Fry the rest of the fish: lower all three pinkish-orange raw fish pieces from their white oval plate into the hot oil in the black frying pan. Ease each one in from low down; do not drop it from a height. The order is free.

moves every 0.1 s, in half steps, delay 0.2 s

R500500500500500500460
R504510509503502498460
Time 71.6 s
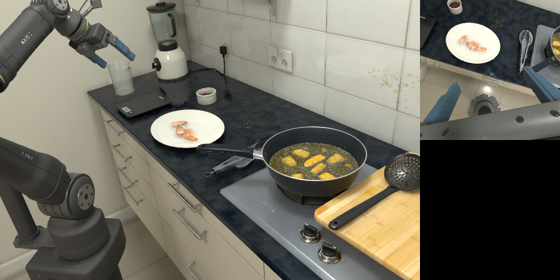C529 R424585521546579541584476451110

R507524524509504496460
R512540538517506493500
R516548547522506490500
R519556555523504487463
R519562560524500486500
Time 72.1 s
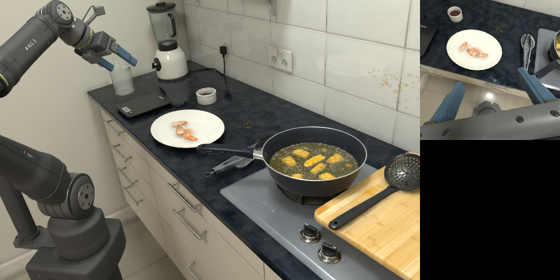C529 R427592529552571547581477445072

R522566560523496484500
R523566557520492484500
R523566557517488483500
R523566550514484485500
R524568549509480489500
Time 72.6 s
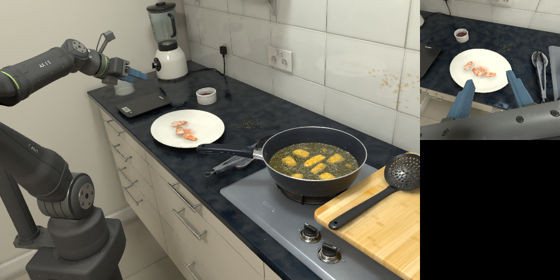C529 R432609544559553561580476444056

R525570546506478491500
R524570542501476494500
R526574541498472497500
R529574538494470502500
R527578535490468507500
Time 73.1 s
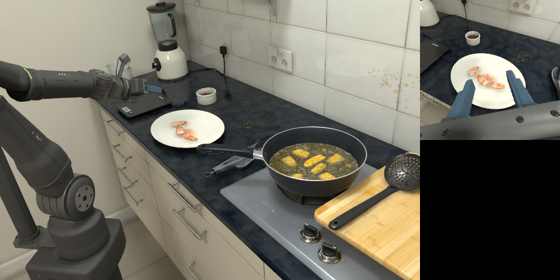C529 R439628557548547574588472461056

R527576535490466510500
R524572532487468514500
R523566530487470516500
R521562530488470518500
R519556528490472517500
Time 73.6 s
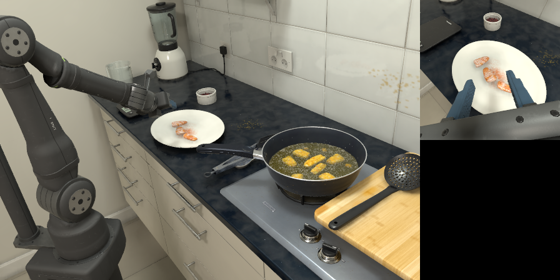C529 R446648566519559579598479492056

R517550527489474515500
R512542524489476515500
R510536522490480514500
R508528519494484512500
R506522515494488509500
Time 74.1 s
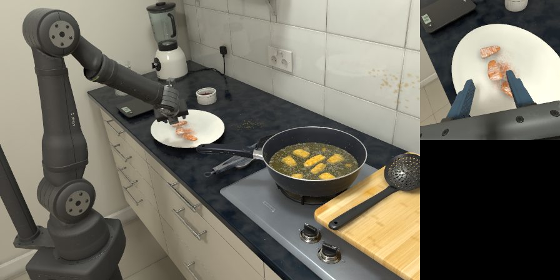C529 R450660573492567574599494516056

R504514509496492505500
hold
hold
R500500500500500500500
hold
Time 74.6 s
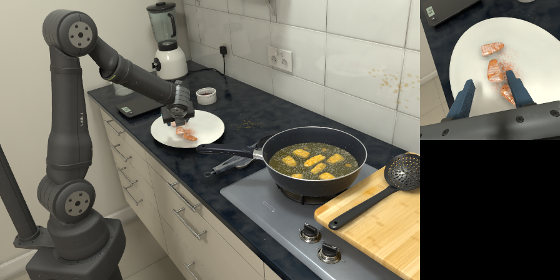C529 R451664575484569571597499522056

R501502504
R499510516
R498522526501500502500
R499530530
R499532527
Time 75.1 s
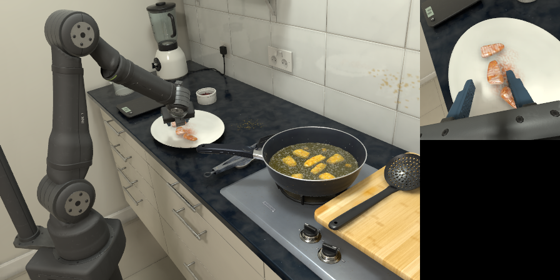C529 R451666578484568571597500522056

R499532520
R501528512
R500526507
R498524504
R499518503
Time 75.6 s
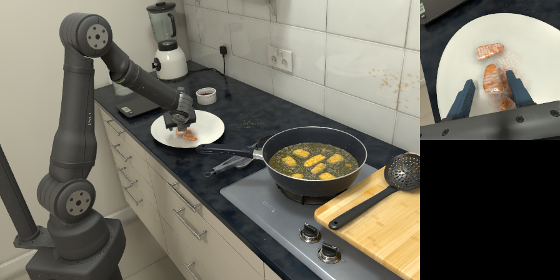C529 R450674583484568571597500522056

R501512502500500500476
R500508500
hold
hold
R500500500
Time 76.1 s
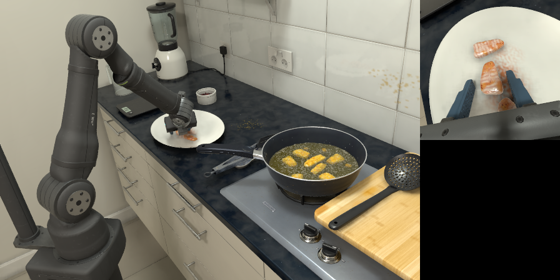C529 R450677583484568571597500522042

hold
hold
R500500500500500500497
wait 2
R502482499500500500496
R503462498
R505446494503500501500
R510434490504502499500
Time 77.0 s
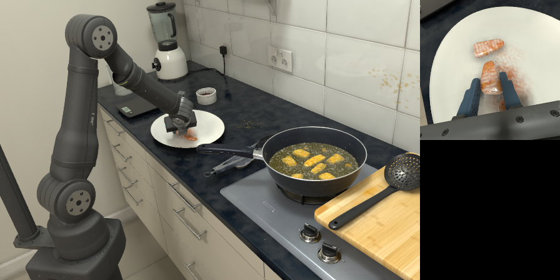C529 R451675583484568571597500522034

R524424478502504499500
R537422465502508499500
R554438448500512500500
R567454434498514501500
R575464426497516499500
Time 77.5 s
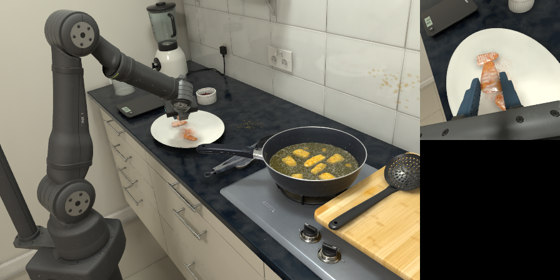C529 R457656577487567573598499518034

R575472426497518499500
R575476426497518499500
R575478426496516501500
R576476423496516501500
R579476424497516499500
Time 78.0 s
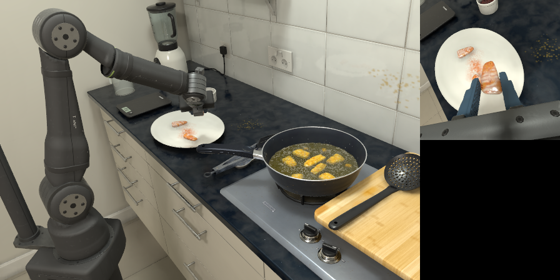C529 R477648557498568573600499503034

R577474425497518499500
R576476423496518501500
R574476424497516502500
R575478426498516501500
R579480424498516501500
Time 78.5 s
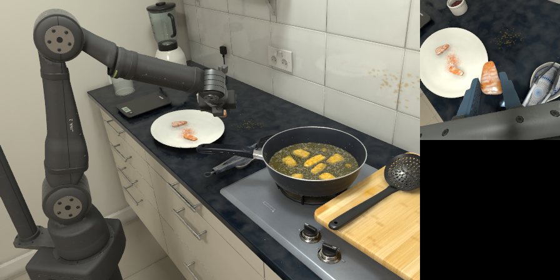C529 R497641536509570570599500488034

R577482425497516499500
R577482422497516502500
R574484424497514502500
R580488423498514501500
R579488424498514501500
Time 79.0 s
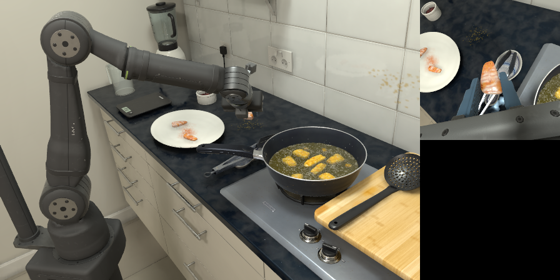C529 R517636515517572567596502473034

R579490421497516502500
R577494422496514501500
R577498425496512501500
R579500424496512501500
R575500426494512502500
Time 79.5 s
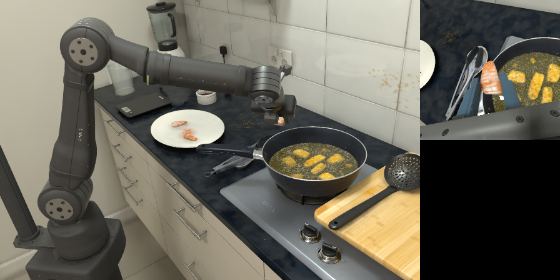C529 R538633494524574563592502462034

R572504428494510502500
R570512432491508501500
R561522441490508502500
R547530453488506504500
R538534464486504505500
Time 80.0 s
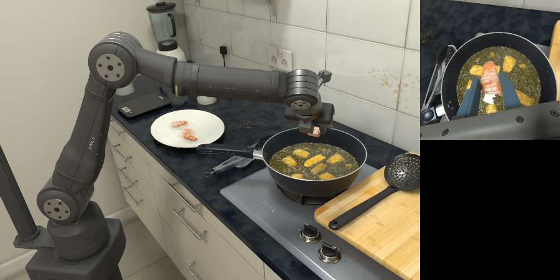C529 R558635475528578556588501453034

R528534473486502505500
R521530481491500504500
R510518490495500503500
hold
hold
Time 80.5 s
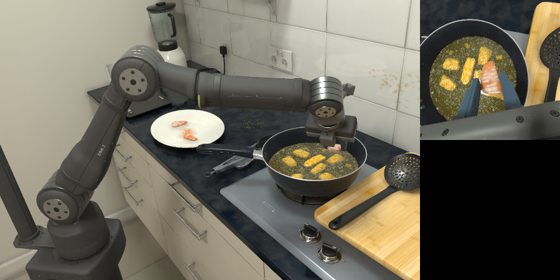C529 R566643467526585547587500451034

hold
R503512505496500501500
R504524509491500504500
R506530513490500507500
R508528512490500507500
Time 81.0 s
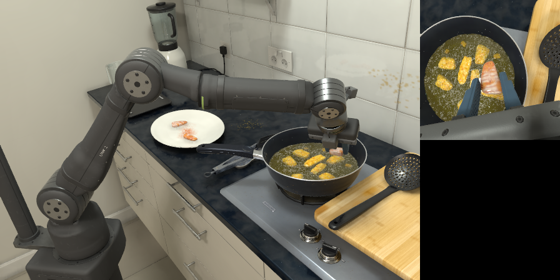C529 R567646468524587544587500451034

R508528512489500505500
R505528511489500505500
R506528508491500504500
R503526505492500503500
R502524503494500502500
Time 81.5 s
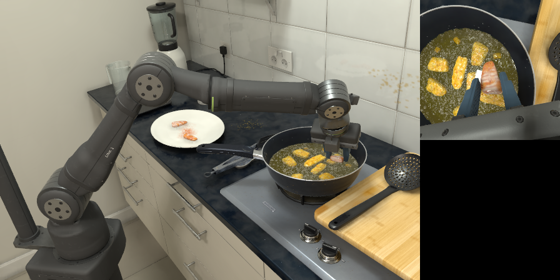C529 R568654471519592535587500451034

R502522503497500502500
R501520502497500502500
R501516502
R500512500
R500510500498500501514
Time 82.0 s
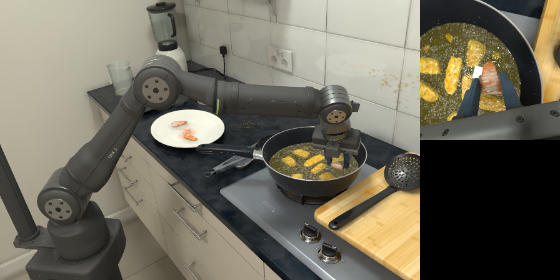C529 R569659472518593532587500451034

R500506500
hold
hold
hold
hold
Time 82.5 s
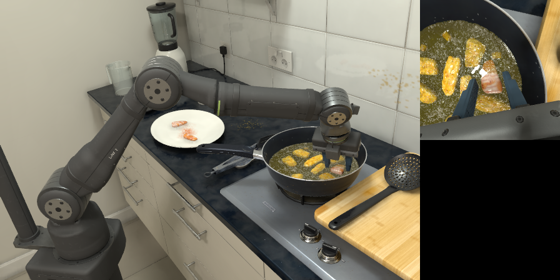C529 R569660472517593531587500451048

hold
hold
R500480500505500497500
R500456500511500495500
R499434498514500493500
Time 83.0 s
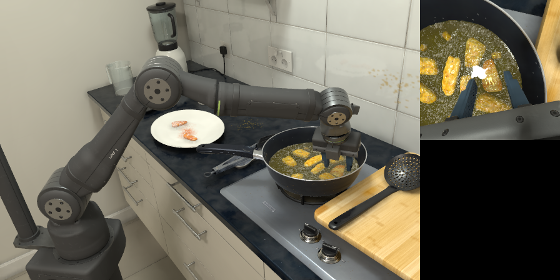C529 R569659472518593532587500451048

R495422503518500490500
R480416516522502490500
R465422534523502491504
R444446553520504491500
R430476568517506493500
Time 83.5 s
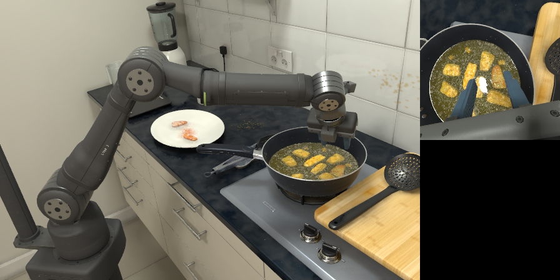C529 R565639475526584547587501450048

R424494572514506495500
R424500572512504496500
R420498575511504495500
R420500575508504494500
R422502571508504494500
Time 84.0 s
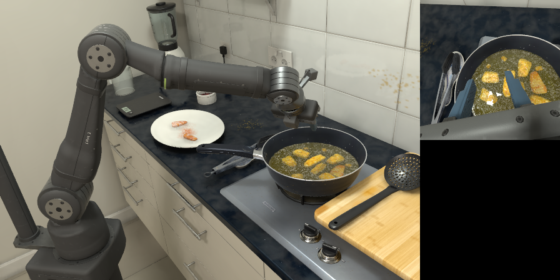C529 R545636494533576556584503446052

R424504572508504494500
R422504574507504493500
R424506572507504493500
R424506572508504494500
R425508574508506494500
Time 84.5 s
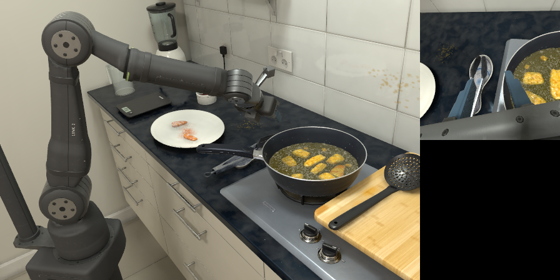C529 R524637514541569560582501443052

R425508574508506494500
R425510571508506494500
R425512571508508494500
R426512573509510496500
R426512573508510497500
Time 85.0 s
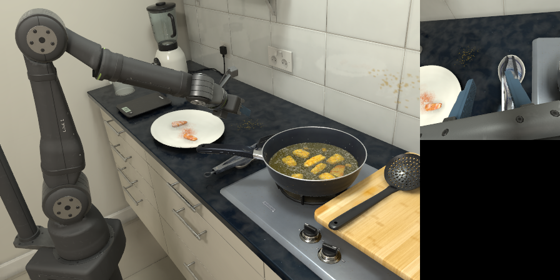C529 R504639534549562561578501437052

R425514574506510498500
R425512574506510498500
R425514574507510500500
R427514570506512501500
R424516572504514502500
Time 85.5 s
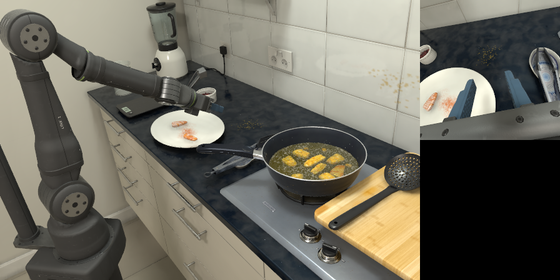C529 R484643553556557560571504430052

R427514570502514503500
R427514570501514504500
R427516570501516504500
R425520571499518506500
R429522569496518505500
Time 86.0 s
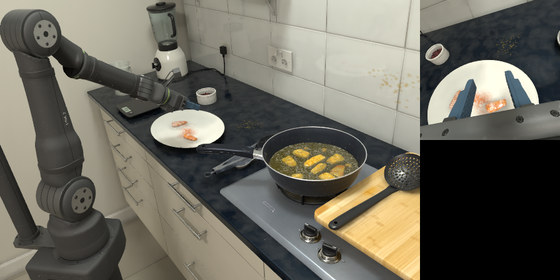C529 R464647572563558552560507420052

R431528569495520506500
R441536563495520506500
R453540555493520505500
R463544545492518503500
R473544535492514503500
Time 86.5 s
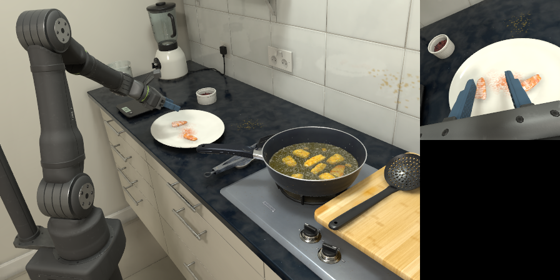C529 R447655590568563537544505410052

R481540528492512503500
R488534521492510503500
R494520512497506502500
hold
hold
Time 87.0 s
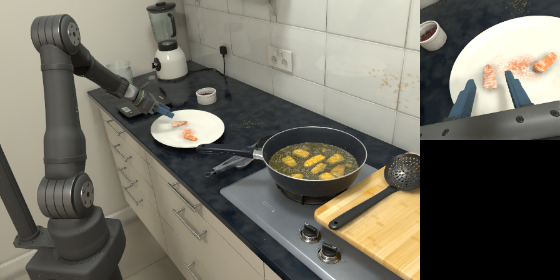C529 R443665596570567525534500406052

hold
R510514508
R520528515500498500500
R521534517
R515534511503498501500
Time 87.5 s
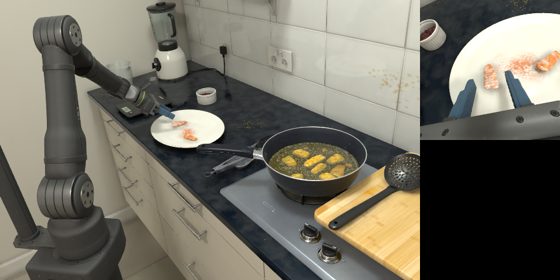C529 R445668598570567526534500406052

R510532508
R507530503
R501522502503500501500
R500516500503500501477
R500510500
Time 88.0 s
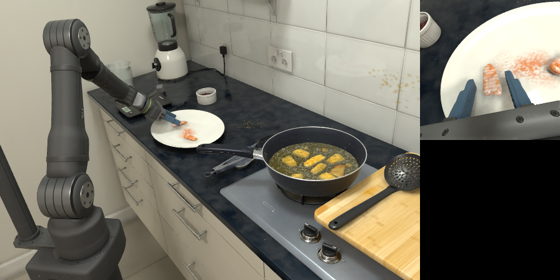C529 R447676600569567527535502406052

R500506500
hold
hold
hold
R500500500498500501496
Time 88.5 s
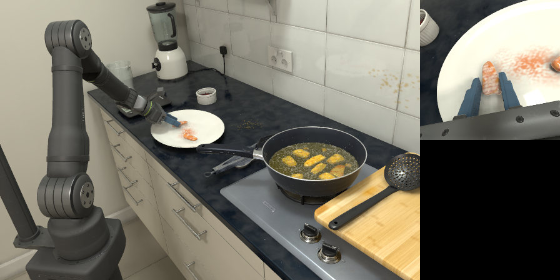C529 R447677600569566528535503406031

hold
hold
R502482499
R503464498
R505446494501500497500
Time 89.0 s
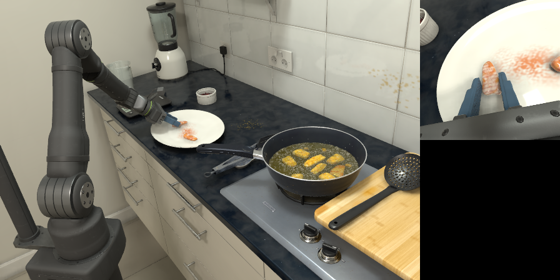C529 R447676600569567527535502406031

R509434489
R519424475500502500500
R530424460498506501500
R546438439497508502500
R556456427498508504500
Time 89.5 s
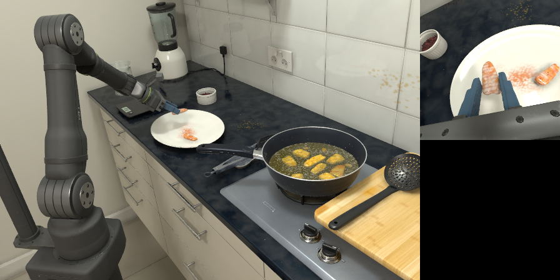C529 R451658594570567526534502406031

R562468421498508504500
R562474418496508505500
R564476417498508504500
R564476417498508504500
R564476417497510502500
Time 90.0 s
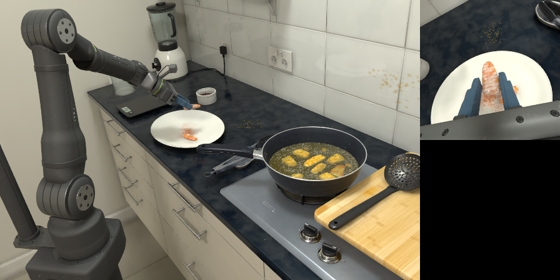C529 R468649573569570520527501404031

R564476414498510501500
R563476415498510501500
R563476415498510501500
R562478418498510501500
R564478417499512503500
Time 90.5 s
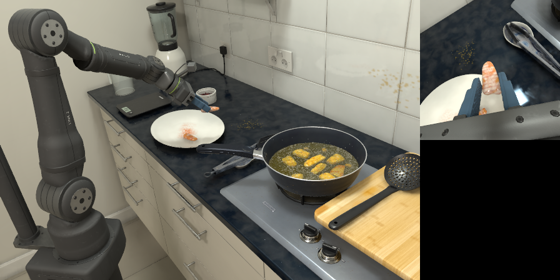C529 R485642550568572513519500402031

R564478417499512503500
R564478414498512501500
R562480411498512501500
R561482412498512501500
R561484409499512503500
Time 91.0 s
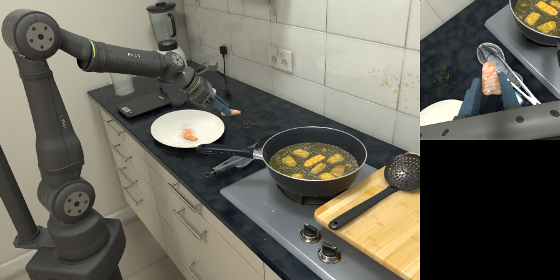C529 R502637527567574506508500400031

R562488411498512504500
R559490410498512504500
R557494410501512504500
R555498408501512504500
R552506413499510506500
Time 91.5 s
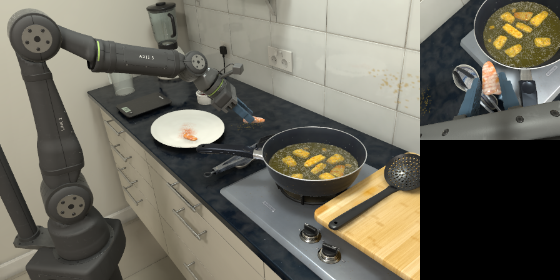C529 R518634503565576499498500400031

R547512424498508508500
R543520432500508510500
R535530444500506510500
R528534456501502512500
R523532470502500510500
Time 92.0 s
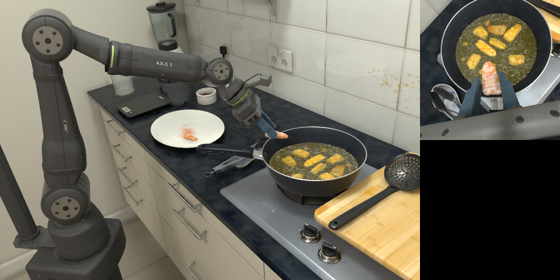C529 R530638483558581494490500400031

R517528479501500509500
R508516490
hold
hold
hold
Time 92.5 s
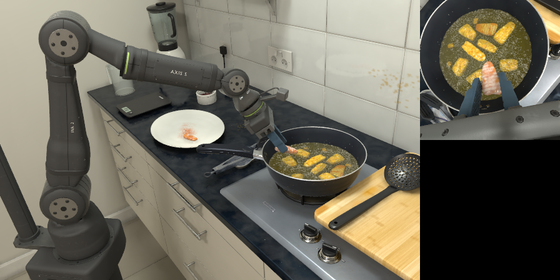C529 R534644478553585495490500400031

R502510499501498504500
R503522498500496510500
R506526498499496513500
R504526499502496513500
R506526498501496512500
R505526497501496512500
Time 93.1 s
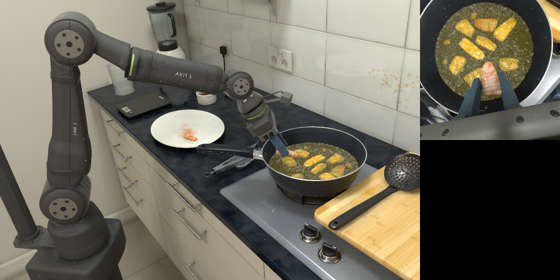C529 R534648478547588496493499400031

R503524498501496509500
R503526498501496509500
R502524499500498507500
R502524499501498504500
R500518500499498503500
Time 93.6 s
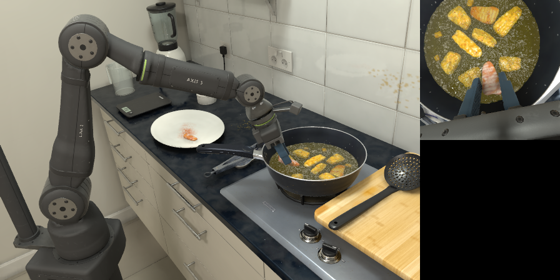C529 R536655477539592499497500400031

R500518500501500504500
R501514502
R500510500500500500514
R500506500500500500500
hold
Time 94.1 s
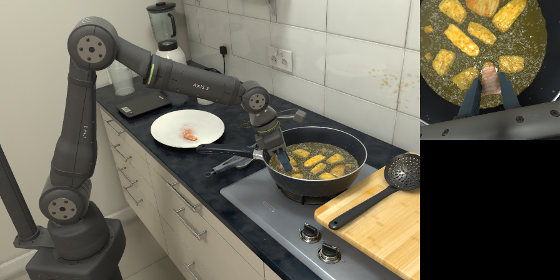C529 R536660477536593499497500400031

hold
hold
hold
hold
hold
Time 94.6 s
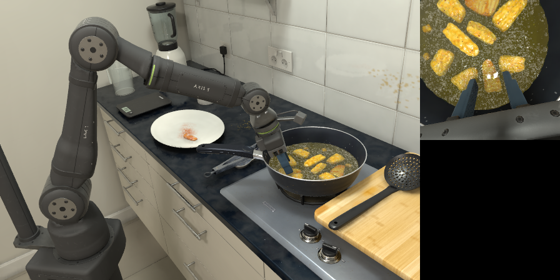C529 R536660477536593499497500400045

hold
hold
hold
hold
R500478500499500496500
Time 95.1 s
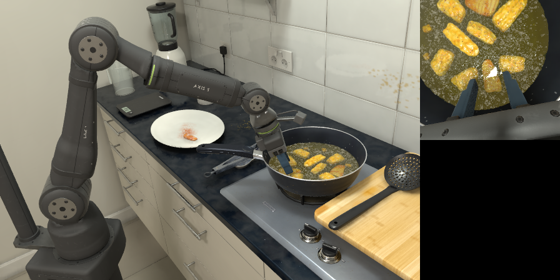C529 R536660477536593499497500400045

R500454500499500488500
R498430501500500483500
R495420506499500481500
R482416523498500480500
R469424543497502478503
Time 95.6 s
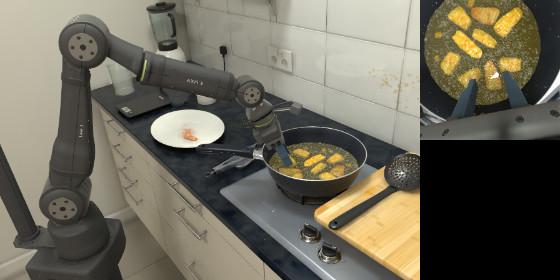C529 R536649477544590499497500400045

R452450565497504482500
R441478580498506490500
R437494588497504492500
R438500587497504492500
R436504586498504494500
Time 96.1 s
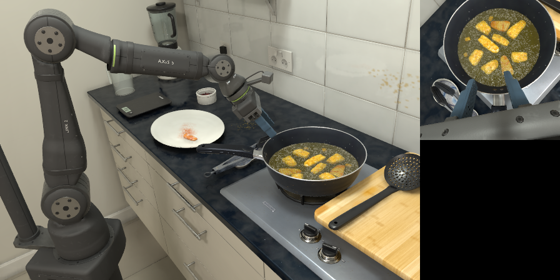C529 R524635493557582495494498400048

R431506587498502494500
R433510583500502493500
R430512585500504493500
R430516585501506494500
R429518583502508496500
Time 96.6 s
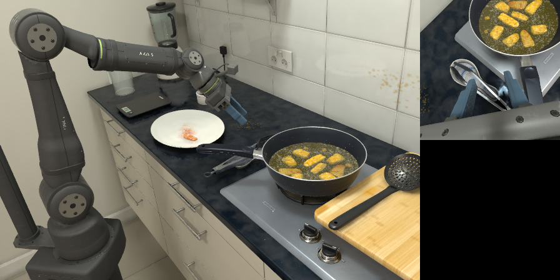C529 R506637516563577492491497400048

R429520581502510499500
R428522579503512501500
R428524579501514502500
R429524576500516500500
R428526575501518502500
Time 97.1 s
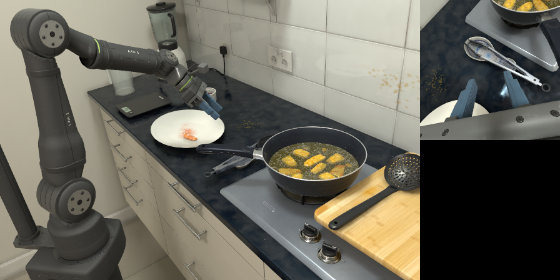C529 R487642538564576487481498402048

R426526576501520502500
R429530573500522500500
R432536571499524498500
R438542565499524498500
R448544555499522496500
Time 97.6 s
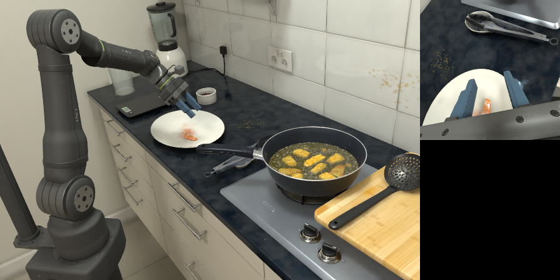C529 R468649558561575475463499407048

R459548546498518494500
R471546535497514492500
R479544526497512492500
R485536517497508492500
R494520509
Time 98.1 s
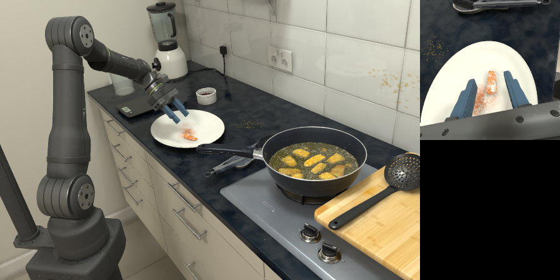C529 R456661571560571463448500415048

R499508503499502498500
hold
hold
hold
hold
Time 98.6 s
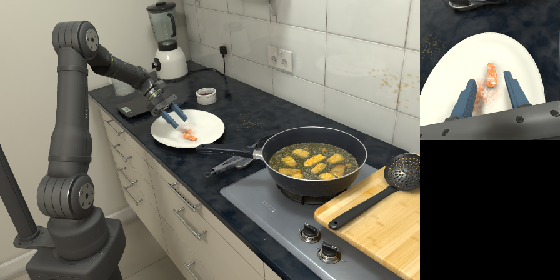C529 R455665572561569460445500417048

R510510493
R519520489501502502500
R520526491
R517528493
R513528494
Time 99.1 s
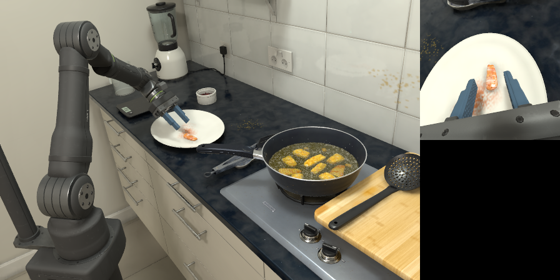C529 R457668571560569460444500417048

R509528496
R505526497
R502522499500502500500
R500516500
R500512500500500500475
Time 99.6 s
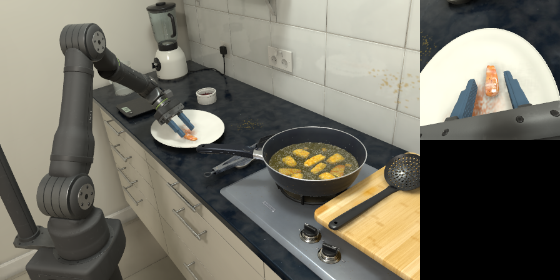C529 R460675570560569460444500417048

R502508499
R500504500
hold
hold
hold
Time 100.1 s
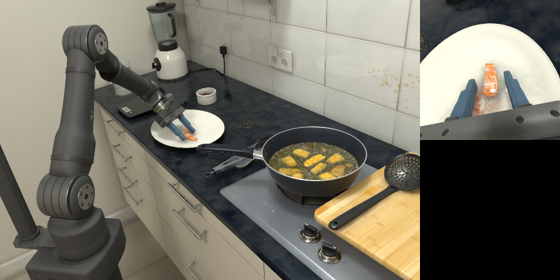C529 R460677570560569459444500417038

hold
hold
R502482499500500500496
R502462496
R505444494
R509432489500500500506
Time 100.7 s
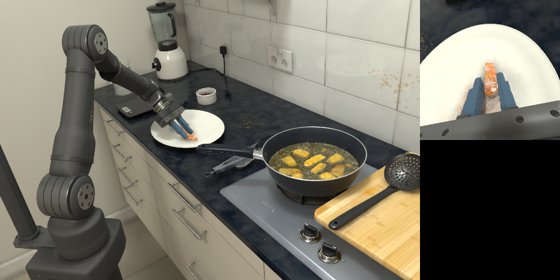C529 R460675569560569459444500417025

R522422475
R536420461
R552436442501500502500
R560450429
R569460421499500503500
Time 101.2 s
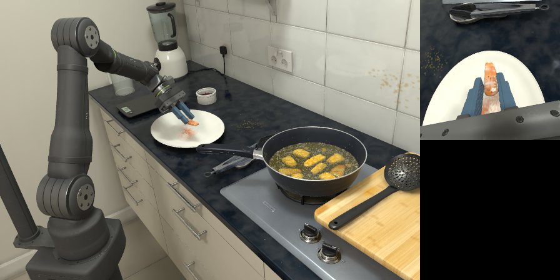C529 R466656563559570460444500417024

R567468422
R568470419
R569470421500502500500
R569470421
R567470422
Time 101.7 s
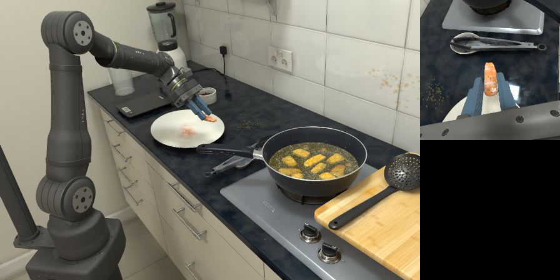C529 R484646541558571460444499417024

R568472419500502500500
R568474419
R568476419501500502500
R566478420501500502500
R570482418502502503500
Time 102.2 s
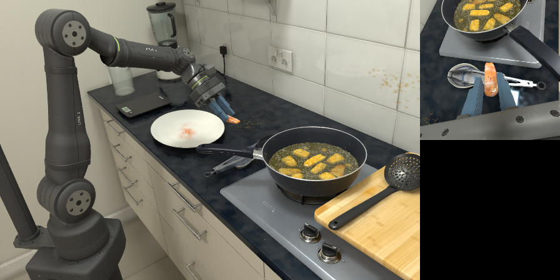C529 R503639520556572459442499418024

R568482416502502503500
R567486417502500503500
R567490417502500503500
R568494416502500503500
R567498414502500503500
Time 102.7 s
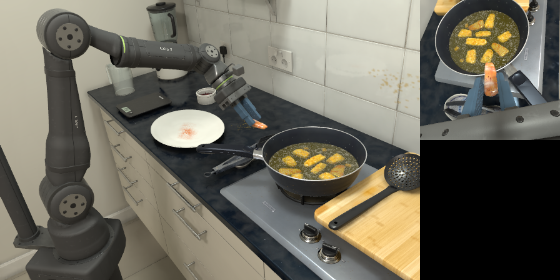C529 R521634497553575461442499419024

R567500417505502504500
R565504418505502504500
R558512426503500505500
R550520436505500507500
R542528449506500508500
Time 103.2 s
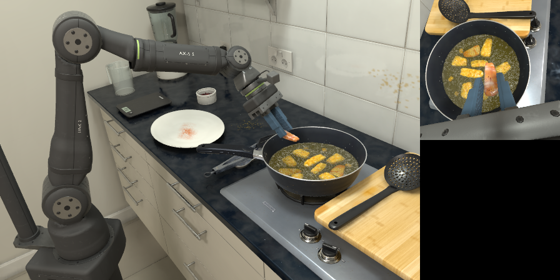C529 R539635475550579463441499419024

R533534460506500508500
R524534468507500507500
R517530479506498505500
R509516489503498505500
R503506498501500502500
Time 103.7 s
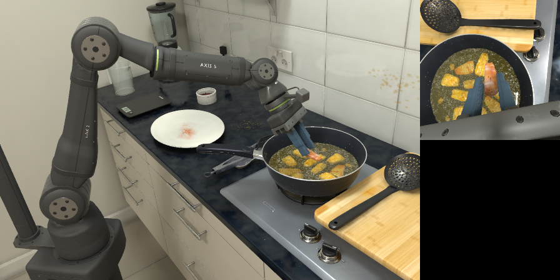C529 R548642463544584468441500419024

hold
hold
R502512499503500505500
R503524498507500510500
R505530497508500512500
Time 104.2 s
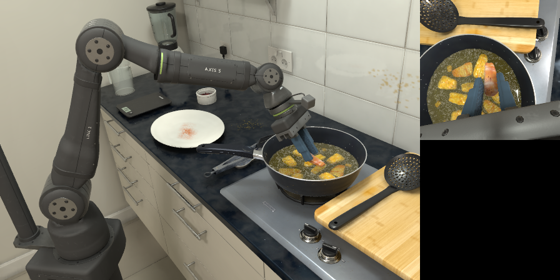C529 R549644462543585469442500419024

R505530497508500512500
R505530497508500512500
R503532498507500510500
R502528499506500508500
R502528499505500507500
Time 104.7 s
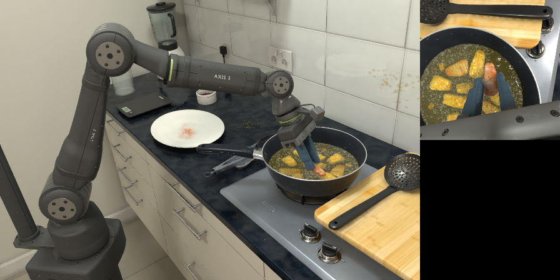C529 R550652461534591476442500419024

R500524500503500505500
R500520500
R499516498501500502500
R499512498501500502514
R500508500
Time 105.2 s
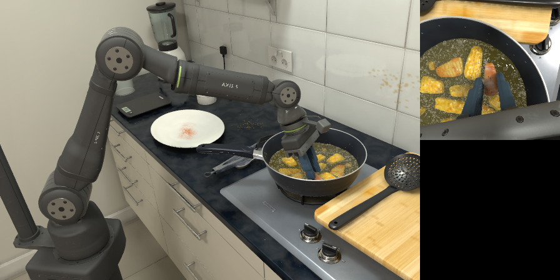C529 R550659461529593479442500419024

hold
hold
hold
hold
hold
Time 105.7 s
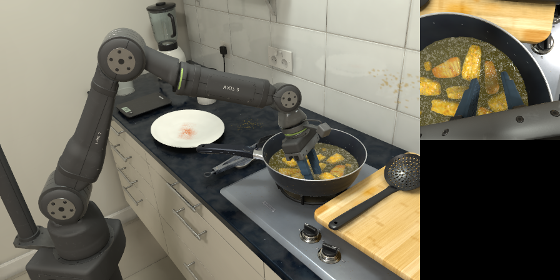C529 R550660461529593479442500419038

hold
R500478500497500495500
R500454500493500490500
R498432501491500487500
R496422501490500485500
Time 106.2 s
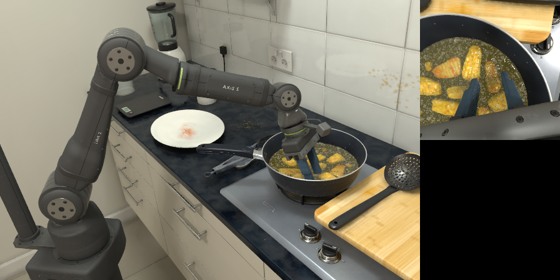C529 R550657461531592477442500419038

R480410502486500483500
R458408502486502483540
R433422505488502486540
R416442505489502491540
R406452504490500492540
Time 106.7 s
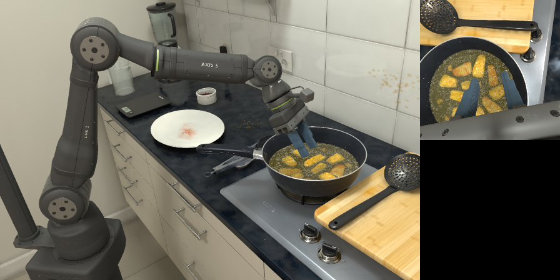C529 R544635462544584468441499419038

R402458507492500491533
R409462505493500490500
R419466505494500492500
R430470505495498493500
R437474504497498492500
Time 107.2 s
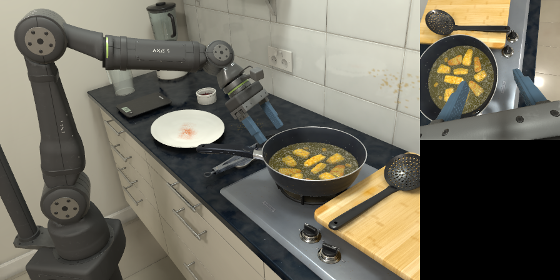C529 R520623463551577461441498419080

R451480503497498492500
R461482503498498494500
R478490503
hold
hold
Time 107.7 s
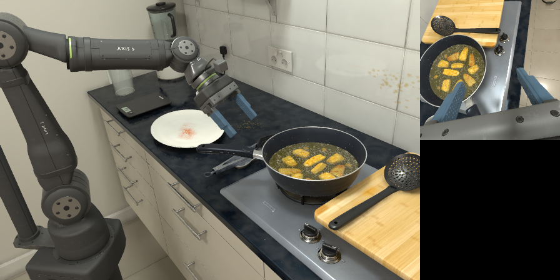C529 R506617464557572460443500418090

hold
hold
hold
hold
hold
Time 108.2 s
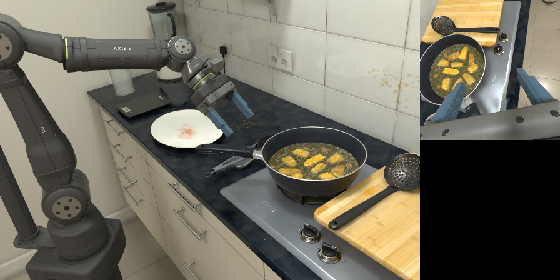C529 R505617464557572460443500418090

hold
hold
hold
hold
hold
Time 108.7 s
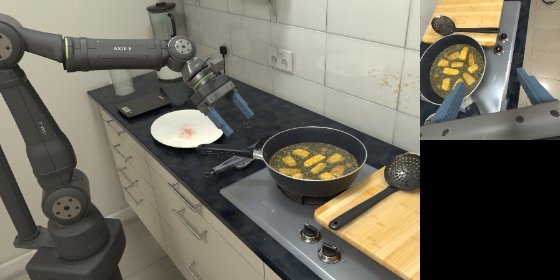C529 R505617464557572460443500418090

hold
hold
hold
hold
hold
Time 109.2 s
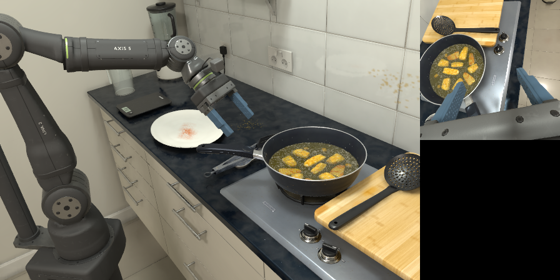C529 R505617464557572460443500418090

done
